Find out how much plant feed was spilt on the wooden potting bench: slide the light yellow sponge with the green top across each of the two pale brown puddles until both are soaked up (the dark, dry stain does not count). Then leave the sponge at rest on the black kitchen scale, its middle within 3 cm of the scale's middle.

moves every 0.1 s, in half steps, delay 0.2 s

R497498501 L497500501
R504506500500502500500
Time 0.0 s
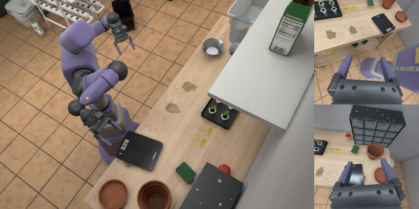C560 R442734351571554454457482412068e444710415 L441765486532563429412493454068e399773551

R516516497502504501500
R534532494504506500500 L498498499
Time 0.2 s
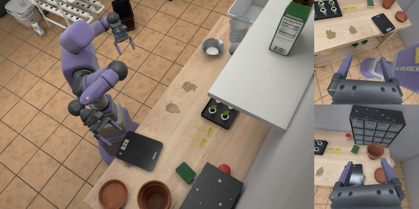C560 R443734351570554454456482412068e444710415 L441765486532563429412493454068e399773551

R555550491506510500500
R567562491508514501500
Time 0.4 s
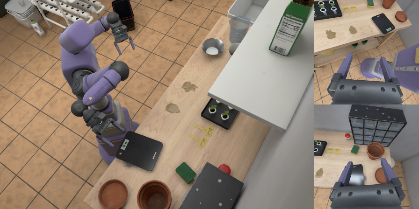C560 R446738350569555453454483413068e446714416 L441765486532563429412493454068e399773551

R574566491508514501500
R574566491508514501500
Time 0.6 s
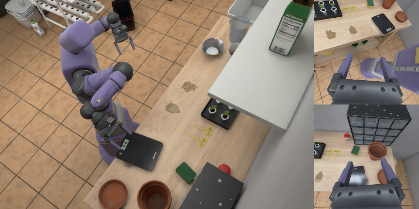C560 R457747349566557451449486415068e450720420 L441765486532563429412493454068e399773551

R572566491509514499500
R574568490509514499500
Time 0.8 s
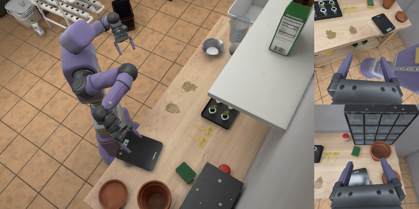C560 R465754347563559449444489418068e453726423 L441765486532563429412493454068e399773551

R574568490508514501500e510548514
R574568491508514501500e507540511
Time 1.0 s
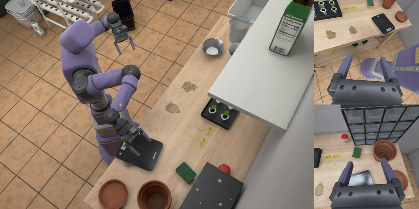C560 R472760346561560448441491420068e454732425 L441765486532563429412493454068e399773551

R576568492508516501500e506538502
R576566492508516501500
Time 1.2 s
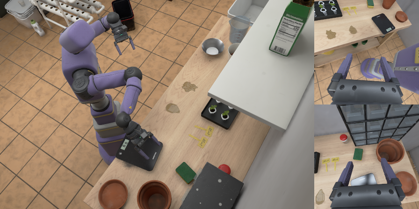C560 R480768345557563447437493423068e455737425 L441765486532563429412493454068e399773551

R574566491509514499500
R572566491507514498500
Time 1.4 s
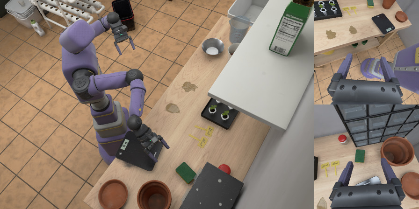C560 R489776344554565446432495427068e456741425 L441765486532563429412493454068e399773551

R572564491506514500500
R559550492506510500500
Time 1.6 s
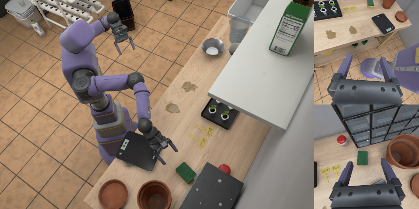C560 R497783343551566445428498431068e456745421 L441765486532563429412493454068e399773551

R538532495504506500500
R520516499503504499500
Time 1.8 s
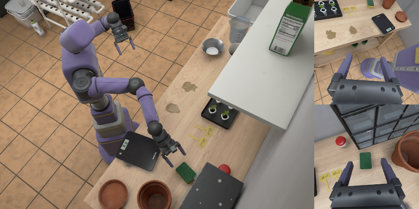C560 R504790342548568445425499434068e456748417 L441765486532563429412493454068e399773551

hold
hold
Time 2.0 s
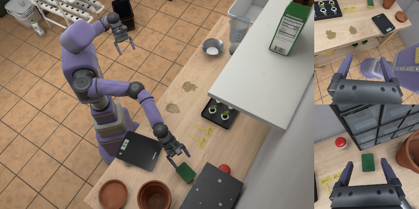C560 R507792341547569445424500435068e455750414 L441765486532563429412493454068e399773551

hold
hold
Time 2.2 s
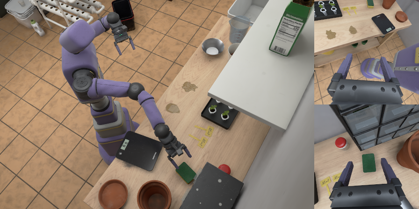C560 R507792341547569445424500435068e455750414 L441765486532563429412493454068e399773551

hold
R493496502
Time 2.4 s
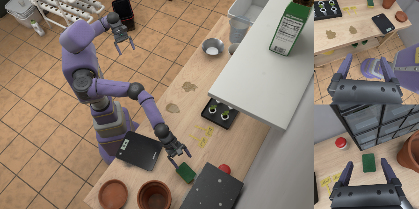C560 R507792341547569445424500435068e455750414 L441765486532563429412493454068e399773551

hold
hold
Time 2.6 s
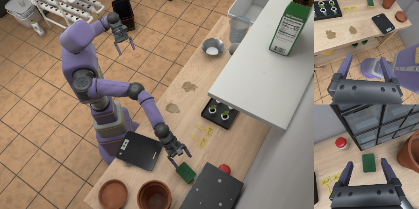C560 R507792341547569445424500435068e455750415 L441765486532563429412493454068e399773551

R495498502
hold
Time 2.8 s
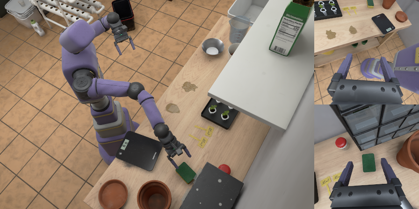C560 R507792341547569445424500435068e455750415 L441765486532563429412493454068e399773551

hold
R496508500e500516500 L497508501e501506503
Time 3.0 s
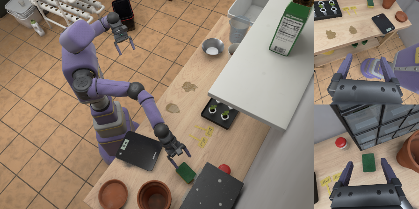C560 R507792341547569445424500435068e455750415 L441765486532563429412493454068e399773551

R496522500e502538501 L497522501e498516506
R495536502e501554503 L497536501e495526507
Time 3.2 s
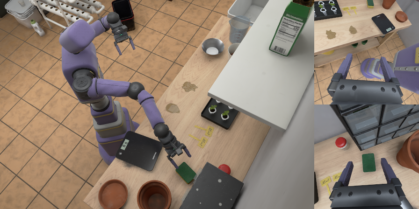C560 R507793341547569445424500435068e455751415 L441766486532563429412493454068e398773551

R497546503e501560503 L497548503e491532507
R497546501e502558501 L495548502e493536506
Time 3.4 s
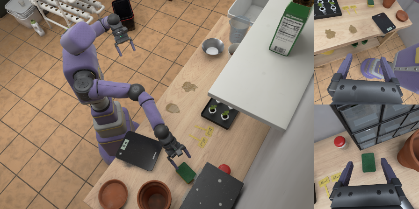C560 R507798341547569445424500435068e456757415 L441771486532563429412493454068e398776552

R496542500e502556501 L496542500e500536504
R496538500e502554501 L497540501e502534505
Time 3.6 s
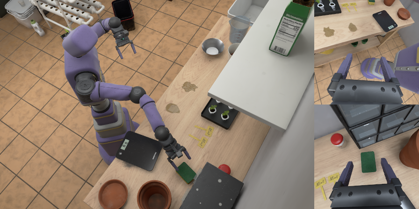C560 R507803341547569445424500435068e456763415 L441776486532563429412493454068e396780553

R497538503e502554501 L499538502e501528509
R497536501e504550501 L499536502e501524509
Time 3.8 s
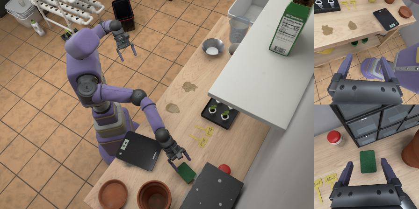C560 R507807341547569445424500435068e456769416 L441780486532563429412493454068e396784554

R496538500e502552501 L499542502499500502500e502530505
R496534500e502552501 L499540502e506538502
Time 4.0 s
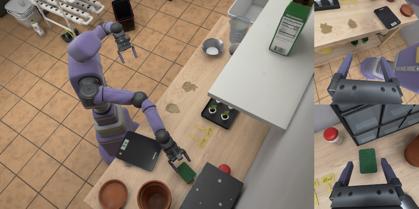C560 R507812342547569445424500435068e456775416 L442785486532563429412493454068e396786555

R497520501e504546501 L499526502e513534500
Re500528500 L497510501
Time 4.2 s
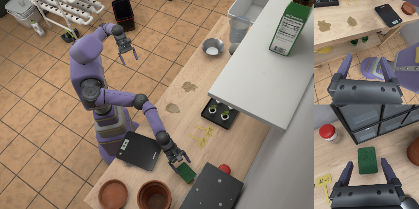C560 R507816341547569445424500435068e457781416 L442789486532563429412492454068e396790556

hold
hold
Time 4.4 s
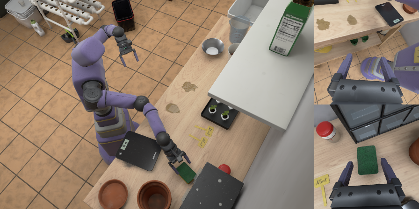C560 R507817342547569445424500435068e457784417 L442791487532563429412492454068e397792556

hold
hold
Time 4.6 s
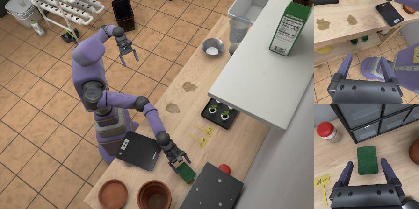C560 R507817341547569445424500435068e457784416 L442791487532563429412492454068e397792556

R501512498
R502522494
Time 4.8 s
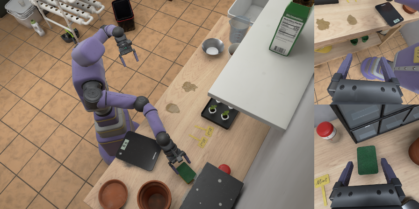C560 R507817341547569445424500435068e457784416 L442791487532563429412492454068e397792556

R505526493
R504526495
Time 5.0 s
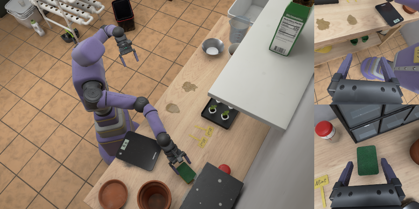C560 R508820341547569445424500435068e456785415 L442791487532563429412492454068e397792556

R502526494
R502526494
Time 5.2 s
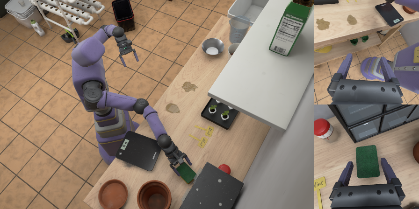C560 R509823340547569445424500435068e456787413 L442791486532563429412492454068e397792556

R502526494
R502526494
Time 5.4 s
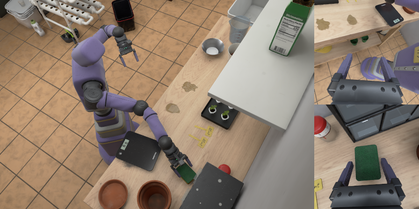C560 R509827339547569445424500435068e455788411 L442791487532563429412492454068e397792556

R501522496
R501518498500498500486
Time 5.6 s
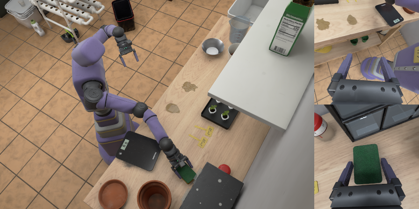C560 R510829338547569445424500435068e454789409 L442791486532563429412492454068e397792556

R498510499
R496504500
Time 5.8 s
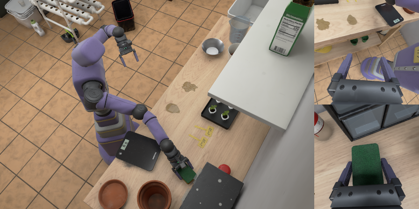C560 R511831338547569445424500435065e454790408 L442791486532563429412492454068e397792556

hold
hold
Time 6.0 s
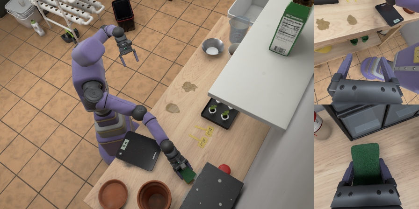C560 R511832338548569445424500435055e453790407 L442791487532563429412492454068e397792556

hold
hold
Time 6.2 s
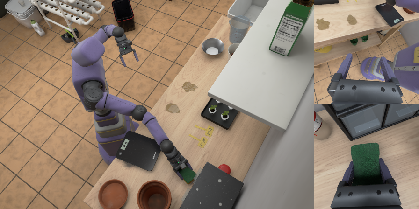C560 R511832338548569445424500435055e453790407 L442791487532563429412492454068e397792556

R495484507
R495466513
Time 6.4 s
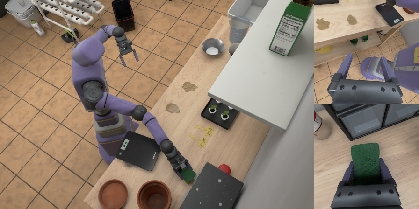C560 R511832338548569445424500435055e453790407 L442791487532563429412492454068e397792556

R493456525500496500500
R490456537498488499500
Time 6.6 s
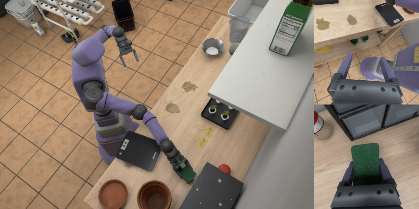C560 R511829339548569445424500434055e455789410 L442791486532563429412492454068e397792556

R489470551498478499500
R490488560500468500500
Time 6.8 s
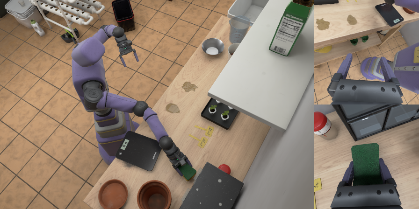C560 R510824343550568447427500431055e456787415 L442791486532563429412492454068e397792556

R491498565500464500500
R487502568500462500500
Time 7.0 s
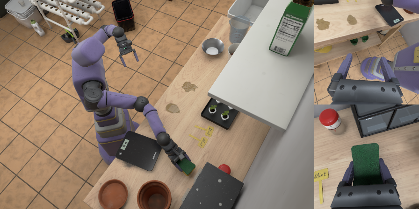C560 R509822351557568455439500421055e456788421 L442791487532563429412492454068e397792556

R487504568502462501500
R489504569502462501500
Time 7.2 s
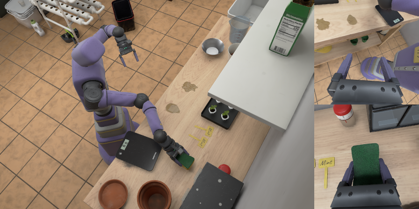C560 R508823357562568461447499415055e455789426 L442791487532563429412492454068e397792556

R489504569500462500500
R488504570500462500500e492506531
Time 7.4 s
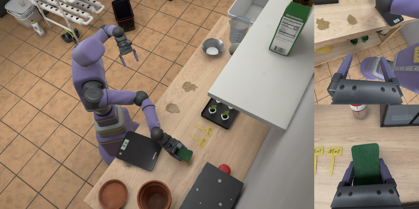C560 R507823364567568471460500408055e454791430 L442791487532563429412492454068e397792556

R487504570500462500500
R487504568502462501500
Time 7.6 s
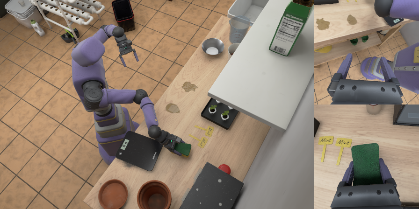C560 R506824372570568480474499404055e453792434 L442791487532563429412492454068e397792556

R487504568502462501500
R487504570500460500500
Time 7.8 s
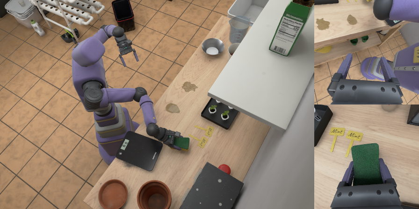C560 R505824380572568491487500401055e452793437 L442791487532563429412492454068e397792556

R485504569500460500500
R485504569502462501500
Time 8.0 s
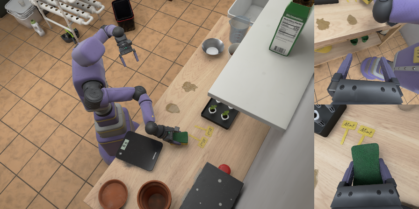C560 R504824387573568501502499400055e451794439 L442791487532563429412492454068e397792556

R485502567502462501500e496486522
R485504569502462501500e500472523
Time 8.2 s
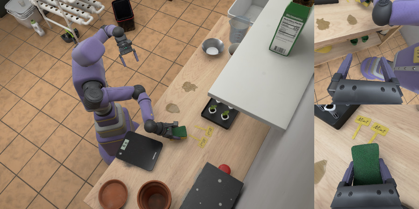C560 R502825395572568512516500401055e450795442 L442791487532563429412492454068e397792556

R485504567502462501500e500472523
R485504563499464502500e501472520
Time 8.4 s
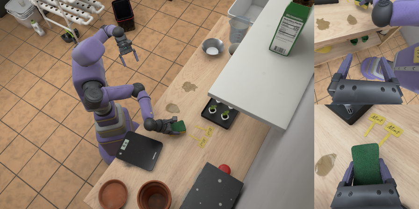C560 R501825405569568525534500406055e449792445 L442791487532563429412492454068e397792556

R487502546500474500500e501478515
R491500529502484501500e501486509
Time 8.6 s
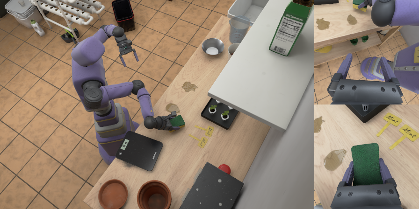C560 R500826410566569531543499410055e449789447 L442791487532563429412492454068e397792556

R495498513502490501500
hold
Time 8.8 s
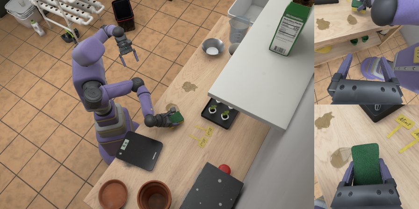C560 R499826414564568535549500413055e449787448 L442791487532563429412492454068e397792556

R496500499500500500500
hold
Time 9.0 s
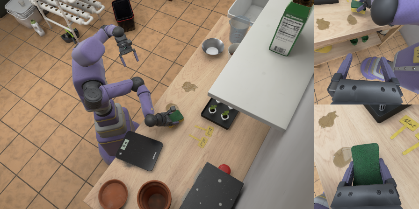C560 R499826414563568537551500414055e450787448 L442791487532563429412492454068e397792556

hold
hold
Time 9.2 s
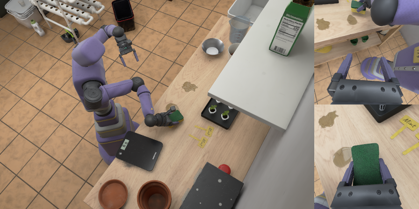C560 R499826414563569537550500414055e449787449 L442791487532563429412492454068e397792556

hold
R500500496
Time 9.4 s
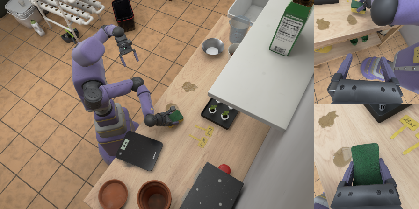C560 R499826414563569537550500414055e449787449 L442791487532563429412492454068e397792556

R501500496
hold
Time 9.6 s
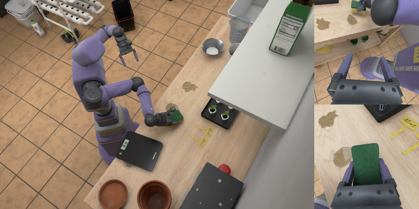C560 R499826414563569537550500414055e450787448 L442791487532563429412492454068e397792556

hold
hold
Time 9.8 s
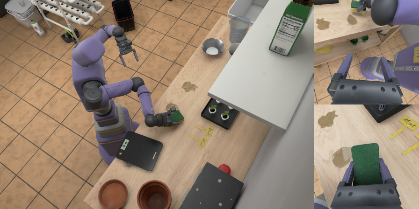C560 R499826414563569537550500414055e450787448 L442791487532563429412492454068e397792556

R496508505500502500500e513444500
R495520519500500500500e514426503
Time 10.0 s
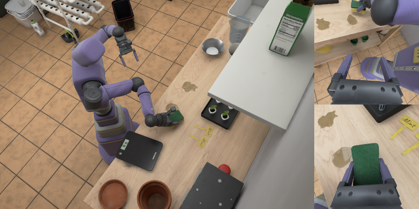C560 R499826414563569537550500414055e450787448 L442791487532563429412492454068e397792556

R495526537e504444506
R493528542e500456506
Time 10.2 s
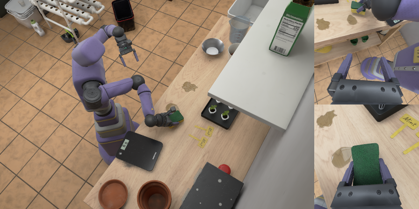C560 R499829417563568537550500414055e451778449 L442791487532563429412492454068e397792556

R493518553500492500500e497454507
R491508563499482502500e496456505
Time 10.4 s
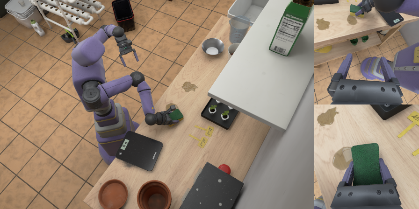C560 R499832421563568537550500414055e451773450 L442791487532563429412492454068e397792556

R490504571501478503500e497456503 Le508504497
R492502572502476501500e496462500
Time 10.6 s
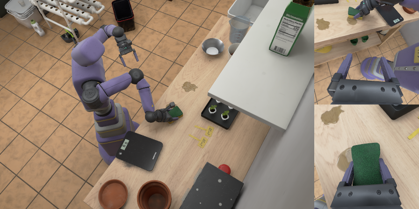C560 R498832428561568540556499417055e451768450 L442791487532563429412492454068e396792556

R497502571502476501500e496472499
R504502570501478503500e496478500
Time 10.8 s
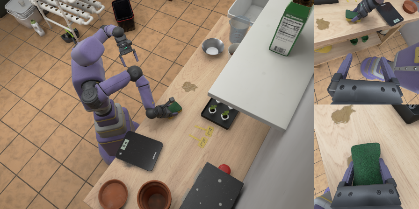C560 R497832435557568545563499422055e450763451 L442791487532563429412492454068e397792556

R528502562e497492503
R553502552500498500500e503506497
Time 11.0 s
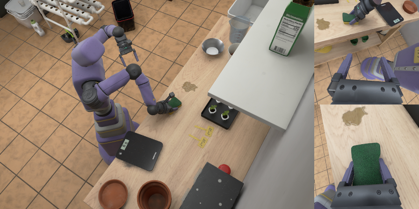C560 R498832443553569550569500427055e449760451 L442791487532563429412492454068e397793556

R569502543500504500500
R576502537502506501500
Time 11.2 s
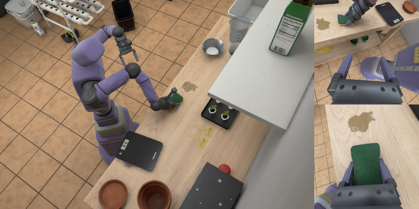C560 R506832450552569550570499428055e449760451 L442791487532563429412492454068e397792556

R577502533502508501500 L499498497
R575502533500508500500
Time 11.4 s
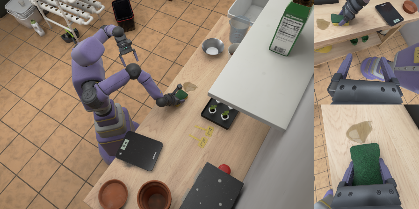C560 R512832454553569550569500427055e450762450 L442791487532563429412492454068e397793556

R566502534501506498500
R549500534
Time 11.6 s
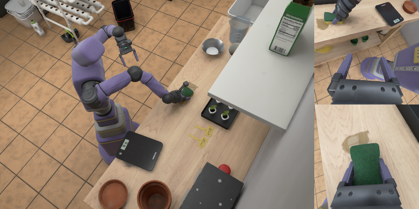C560 R521832458554569548567500425055e452766448 L442791487532563429412492454068e397792556

R517502539500490500500
R488504543500476500500
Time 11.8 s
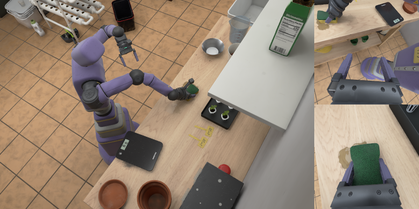C560 R527832462555569548566500425055e453770446 L442791487532563429412492454068e397792556

R467502547500468500500
R458502550502464501500
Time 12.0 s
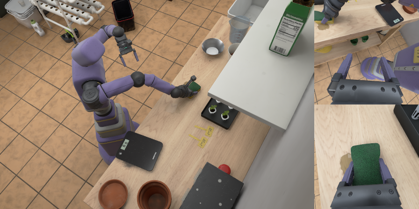C560 R527832466551569552572499431055e453772446 L442791487532563429412492454068e397792556

R458502544502466501500
R463498531501472503500
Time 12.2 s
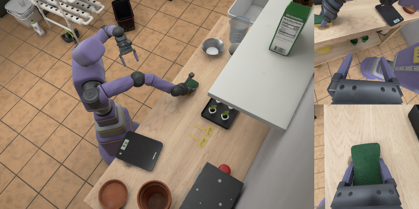C560 R523832472543568559581499441055e453772447 L442791487532563429412492454068e397792556

R470482506
R475468476499500502500
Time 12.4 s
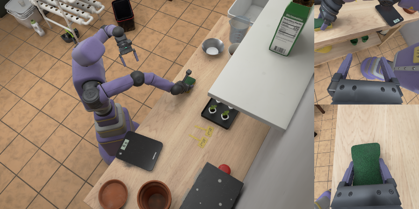C560 R520832476537568563587500450055e452772448 L442791487532563429412492454068e397792556

R477456448500510500500
R476456429500514500500
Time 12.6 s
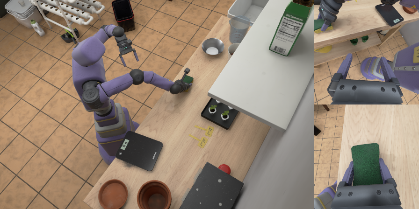C560 R517828474536569563587500450055e451767450 L442791487532563429412492454068e397792556

R473470413500518500500
R472488400500522500500
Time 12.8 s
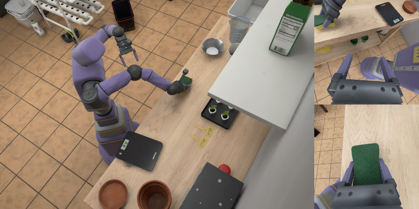C560 R515824467540569561584499446055e449761451 L442791487532563429412492454068e397792556

R472496393501524503500
R470500393501524503500
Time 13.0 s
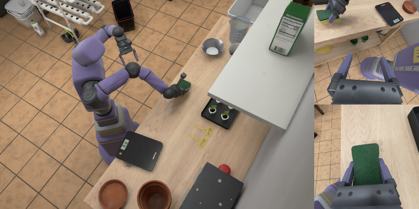C560 R512822457545568558579499439055e449757450 L442791487532563429412492454068e397792556

R470500393500524500500e513484464
R470500393500522500500
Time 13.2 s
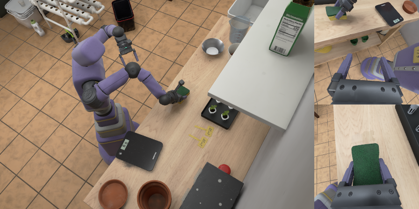C560 R508822445549568554574500432055e450756448 L442791487532563429412492454068e397792556

R471500395499522502500
R473500402499522502500
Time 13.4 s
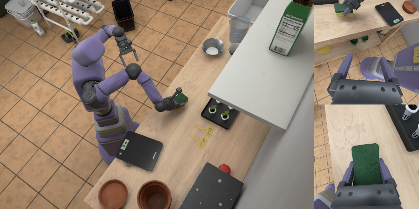C560 R505822434554568550568500426055e451754443 L442791487532563429412492454068e397792556

R478500423500518500500
R485500449500510500500
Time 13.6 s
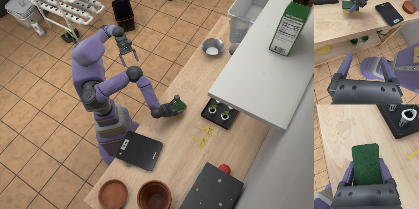C560 R502822422558568544560500420055e453753439 L442791487532563429412492454068e397792556

R492500476
R497498490498502499500
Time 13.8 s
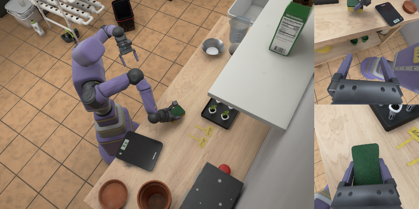C560 R501822418559568543558500419055e454754436 L442791487532563429412492454068e397792556

hold
hold
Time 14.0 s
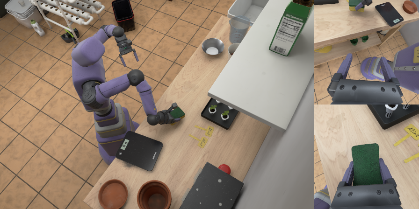C560 R501822417560568542558500418055e454754436 L442791487532563429412492454068e397792556

R483500487500504500500
R468500473500510500500
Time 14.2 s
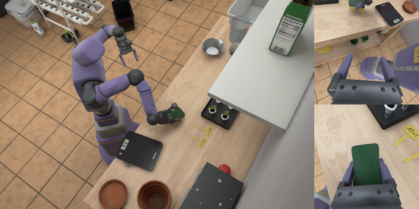C560 R501822417560568542558500418055e454754436 L442791487532563429412492454068e397792556

R447498452500516500500e502490477
R430498435500520500500
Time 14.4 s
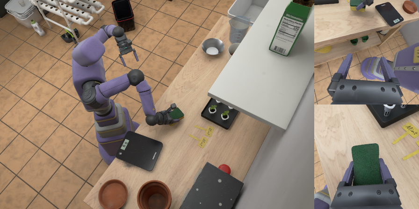C560 R497822414561568540555500416055e454753435 L442791487532563429412492454068e397792556

R419500427502522501500
R416500423501524503500
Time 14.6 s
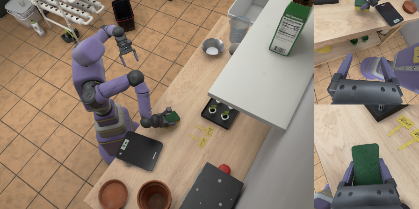C560 R490822407564568535548499412055e454752432 L442791487532563429412492454068e397792556

R418500424499524502500
R418500424500522500500e505508431
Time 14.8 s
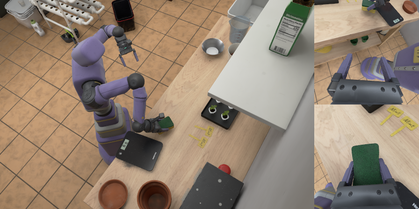C560 R481822399567568529540500408055e455752426 L442791487532563429412492454068e397792556

R416500423500524500500e500510421
R416500423499524502500
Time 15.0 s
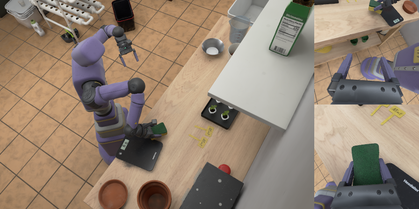C560 R472822391569568523532500405055e456753418 L442791487532563429412492454068e397792556

R419502427499522502500
R426504436500520500500
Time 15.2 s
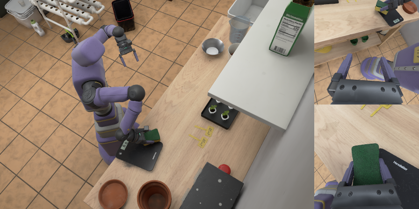C560 R462822383571569517523500403055e455755409 L442791487532563429412492454068e397792556

R445512454500516500500
R468520473
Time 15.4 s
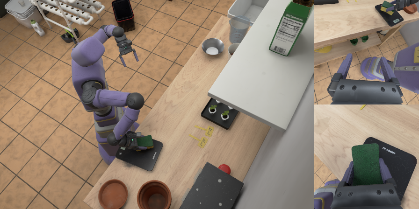C560 R454822376572568511515500401055e453758400 L442791487532563429412492454068e397792556

R485524488499504502500
R495524496
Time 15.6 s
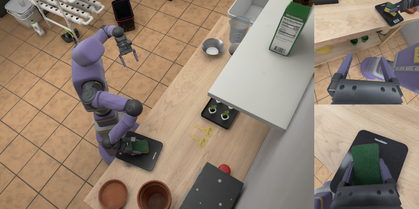C560 R451824372572568509512500401055e452760396 L442791486532563429412492454068e397792556

R497514501
hold
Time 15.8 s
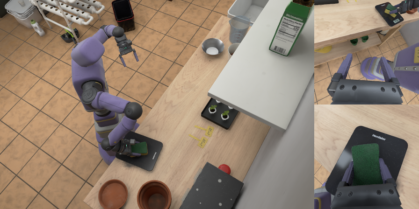C560 R450827372572569508511500401055e452762395 L442791487532563429412492454068e397792556

hold
hold
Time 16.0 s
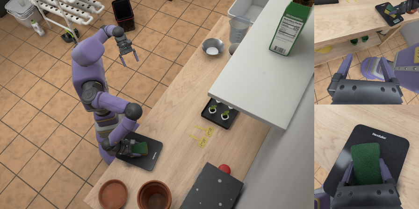C560 R450828372572569508511500401055e452762394 L442791487532563429412492454068e397792556

R498500499500500500513
hold
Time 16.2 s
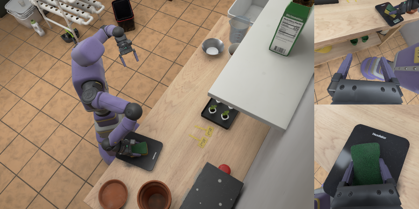C560 R450828372572569508510500401055e452762394 L442791487532563429412492454068e397792556

hold
R497502501
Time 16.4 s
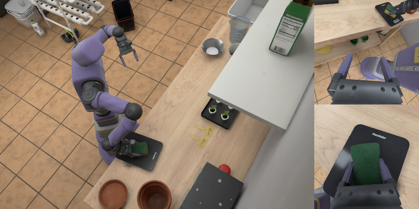C560 R450828372572569508510500401061e451762394 L442791487532563429412492454068e397792556

hold
hold
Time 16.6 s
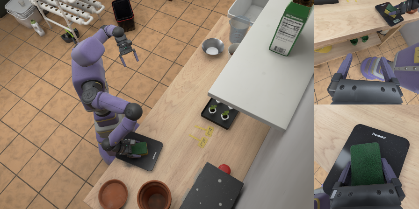C560 R450828372572569508511500401068e451762394 L442791487532563429412492454068e397792556

R494490500
R489478500
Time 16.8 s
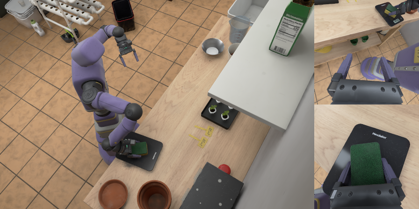C560 R450828372572569508511500401068e451763394 L442791487532563429412492454068e397792556

R483466500
R479456499e497474503
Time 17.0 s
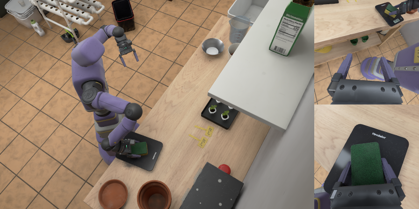C560 R449826372572569508510500401068e451762395 L442791487532563429412492454068e397792556

R473446498e485456494
R467436496e476442491
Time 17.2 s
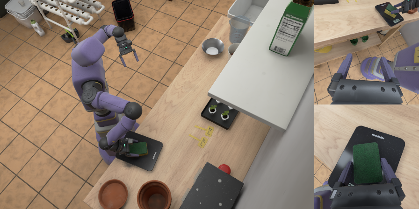C560 R447821371572569508510500401068e451759395 L442791487532563429412492454068e397792556

R467440496e476444495
R475456499e479454499
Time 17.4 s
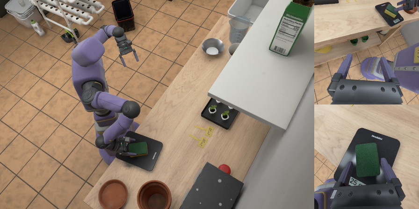C560 R444814371572569507510500401068e448753393 L442791486532563429412492454068e397792556

R485474499e484472498
R494488500e493486502
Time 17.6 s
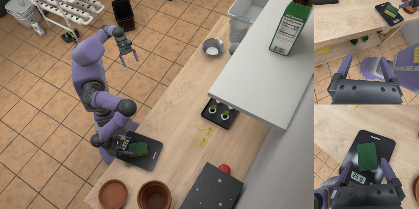C560 R441809371572569507510500401068e446748393 L442791487532563429412492454068e397792556

hold
hold
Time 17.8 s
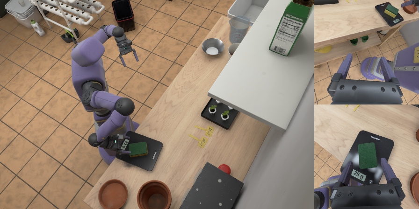C560 R440808371572569508510500401068e445746393 L442791487532563429412492454068e397792556

hold
hold
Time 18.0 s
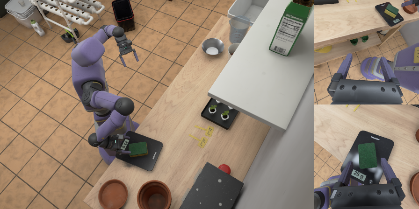C560 R440808371572569508510500401068e445746393 L442791487532563429412492454068e397792556

hold
R497498503
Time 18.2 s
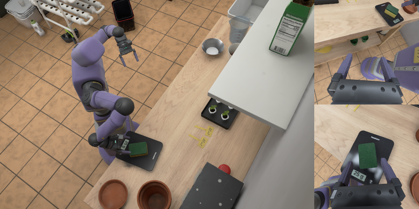C560 R440808371572569508511500401068e445746393 L442791487532563429412492454068e397792556

hold
hold
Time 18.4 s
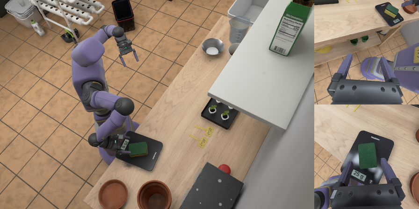C560 R440808371572569508511500401068e445746393 L442791487532563429412492454068e397792556

hold
hold
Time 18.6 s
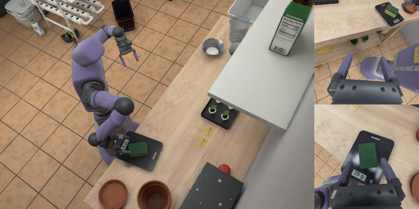C560 R440808371572569508511500401068e445746393 L442791487532563429412492454068e397792556

hold
hold
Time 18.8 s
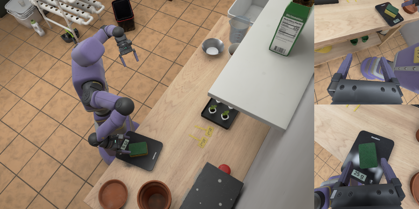C560 R440808371572569508511500401068e445746393 L442791487532563429412492454068e397792556

hold
hold
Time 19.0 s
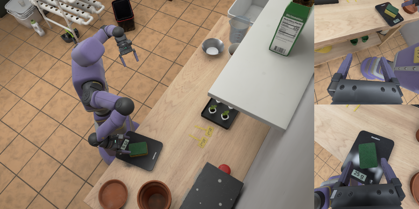C560 R440808371572569508511500401068e445746393 L442791487532563429412492454068e397792556

hold
hold
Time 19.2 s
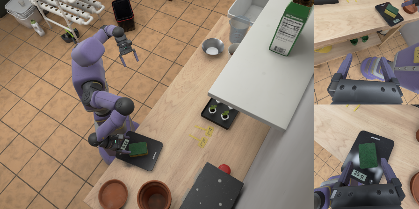C560 R440808371572569508511500401068e445746393 L442791487532563429412492454068e397792556

hold
hold
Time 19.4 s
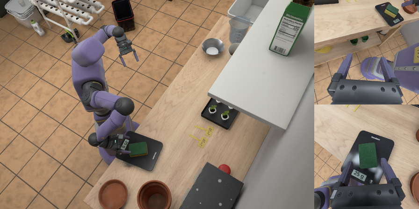C560 R440808371572569508511500401068e445746393 L442791487532563429412492454068e397792556

hold
hold
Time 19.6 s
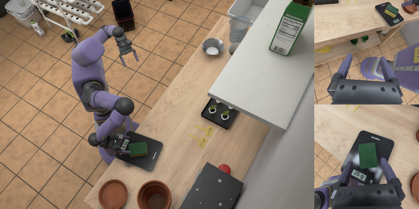C560 R440808371572569508511500401068e445746393 L442791487532563429412492454068e397792556

hold
hold
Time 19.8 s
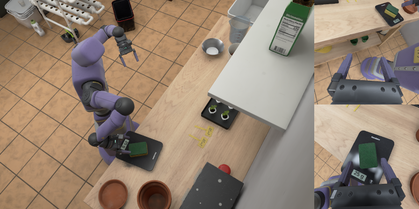C560 R440808371572569508511500401068e445746393 L442791487532563429412492454068e397792556

done
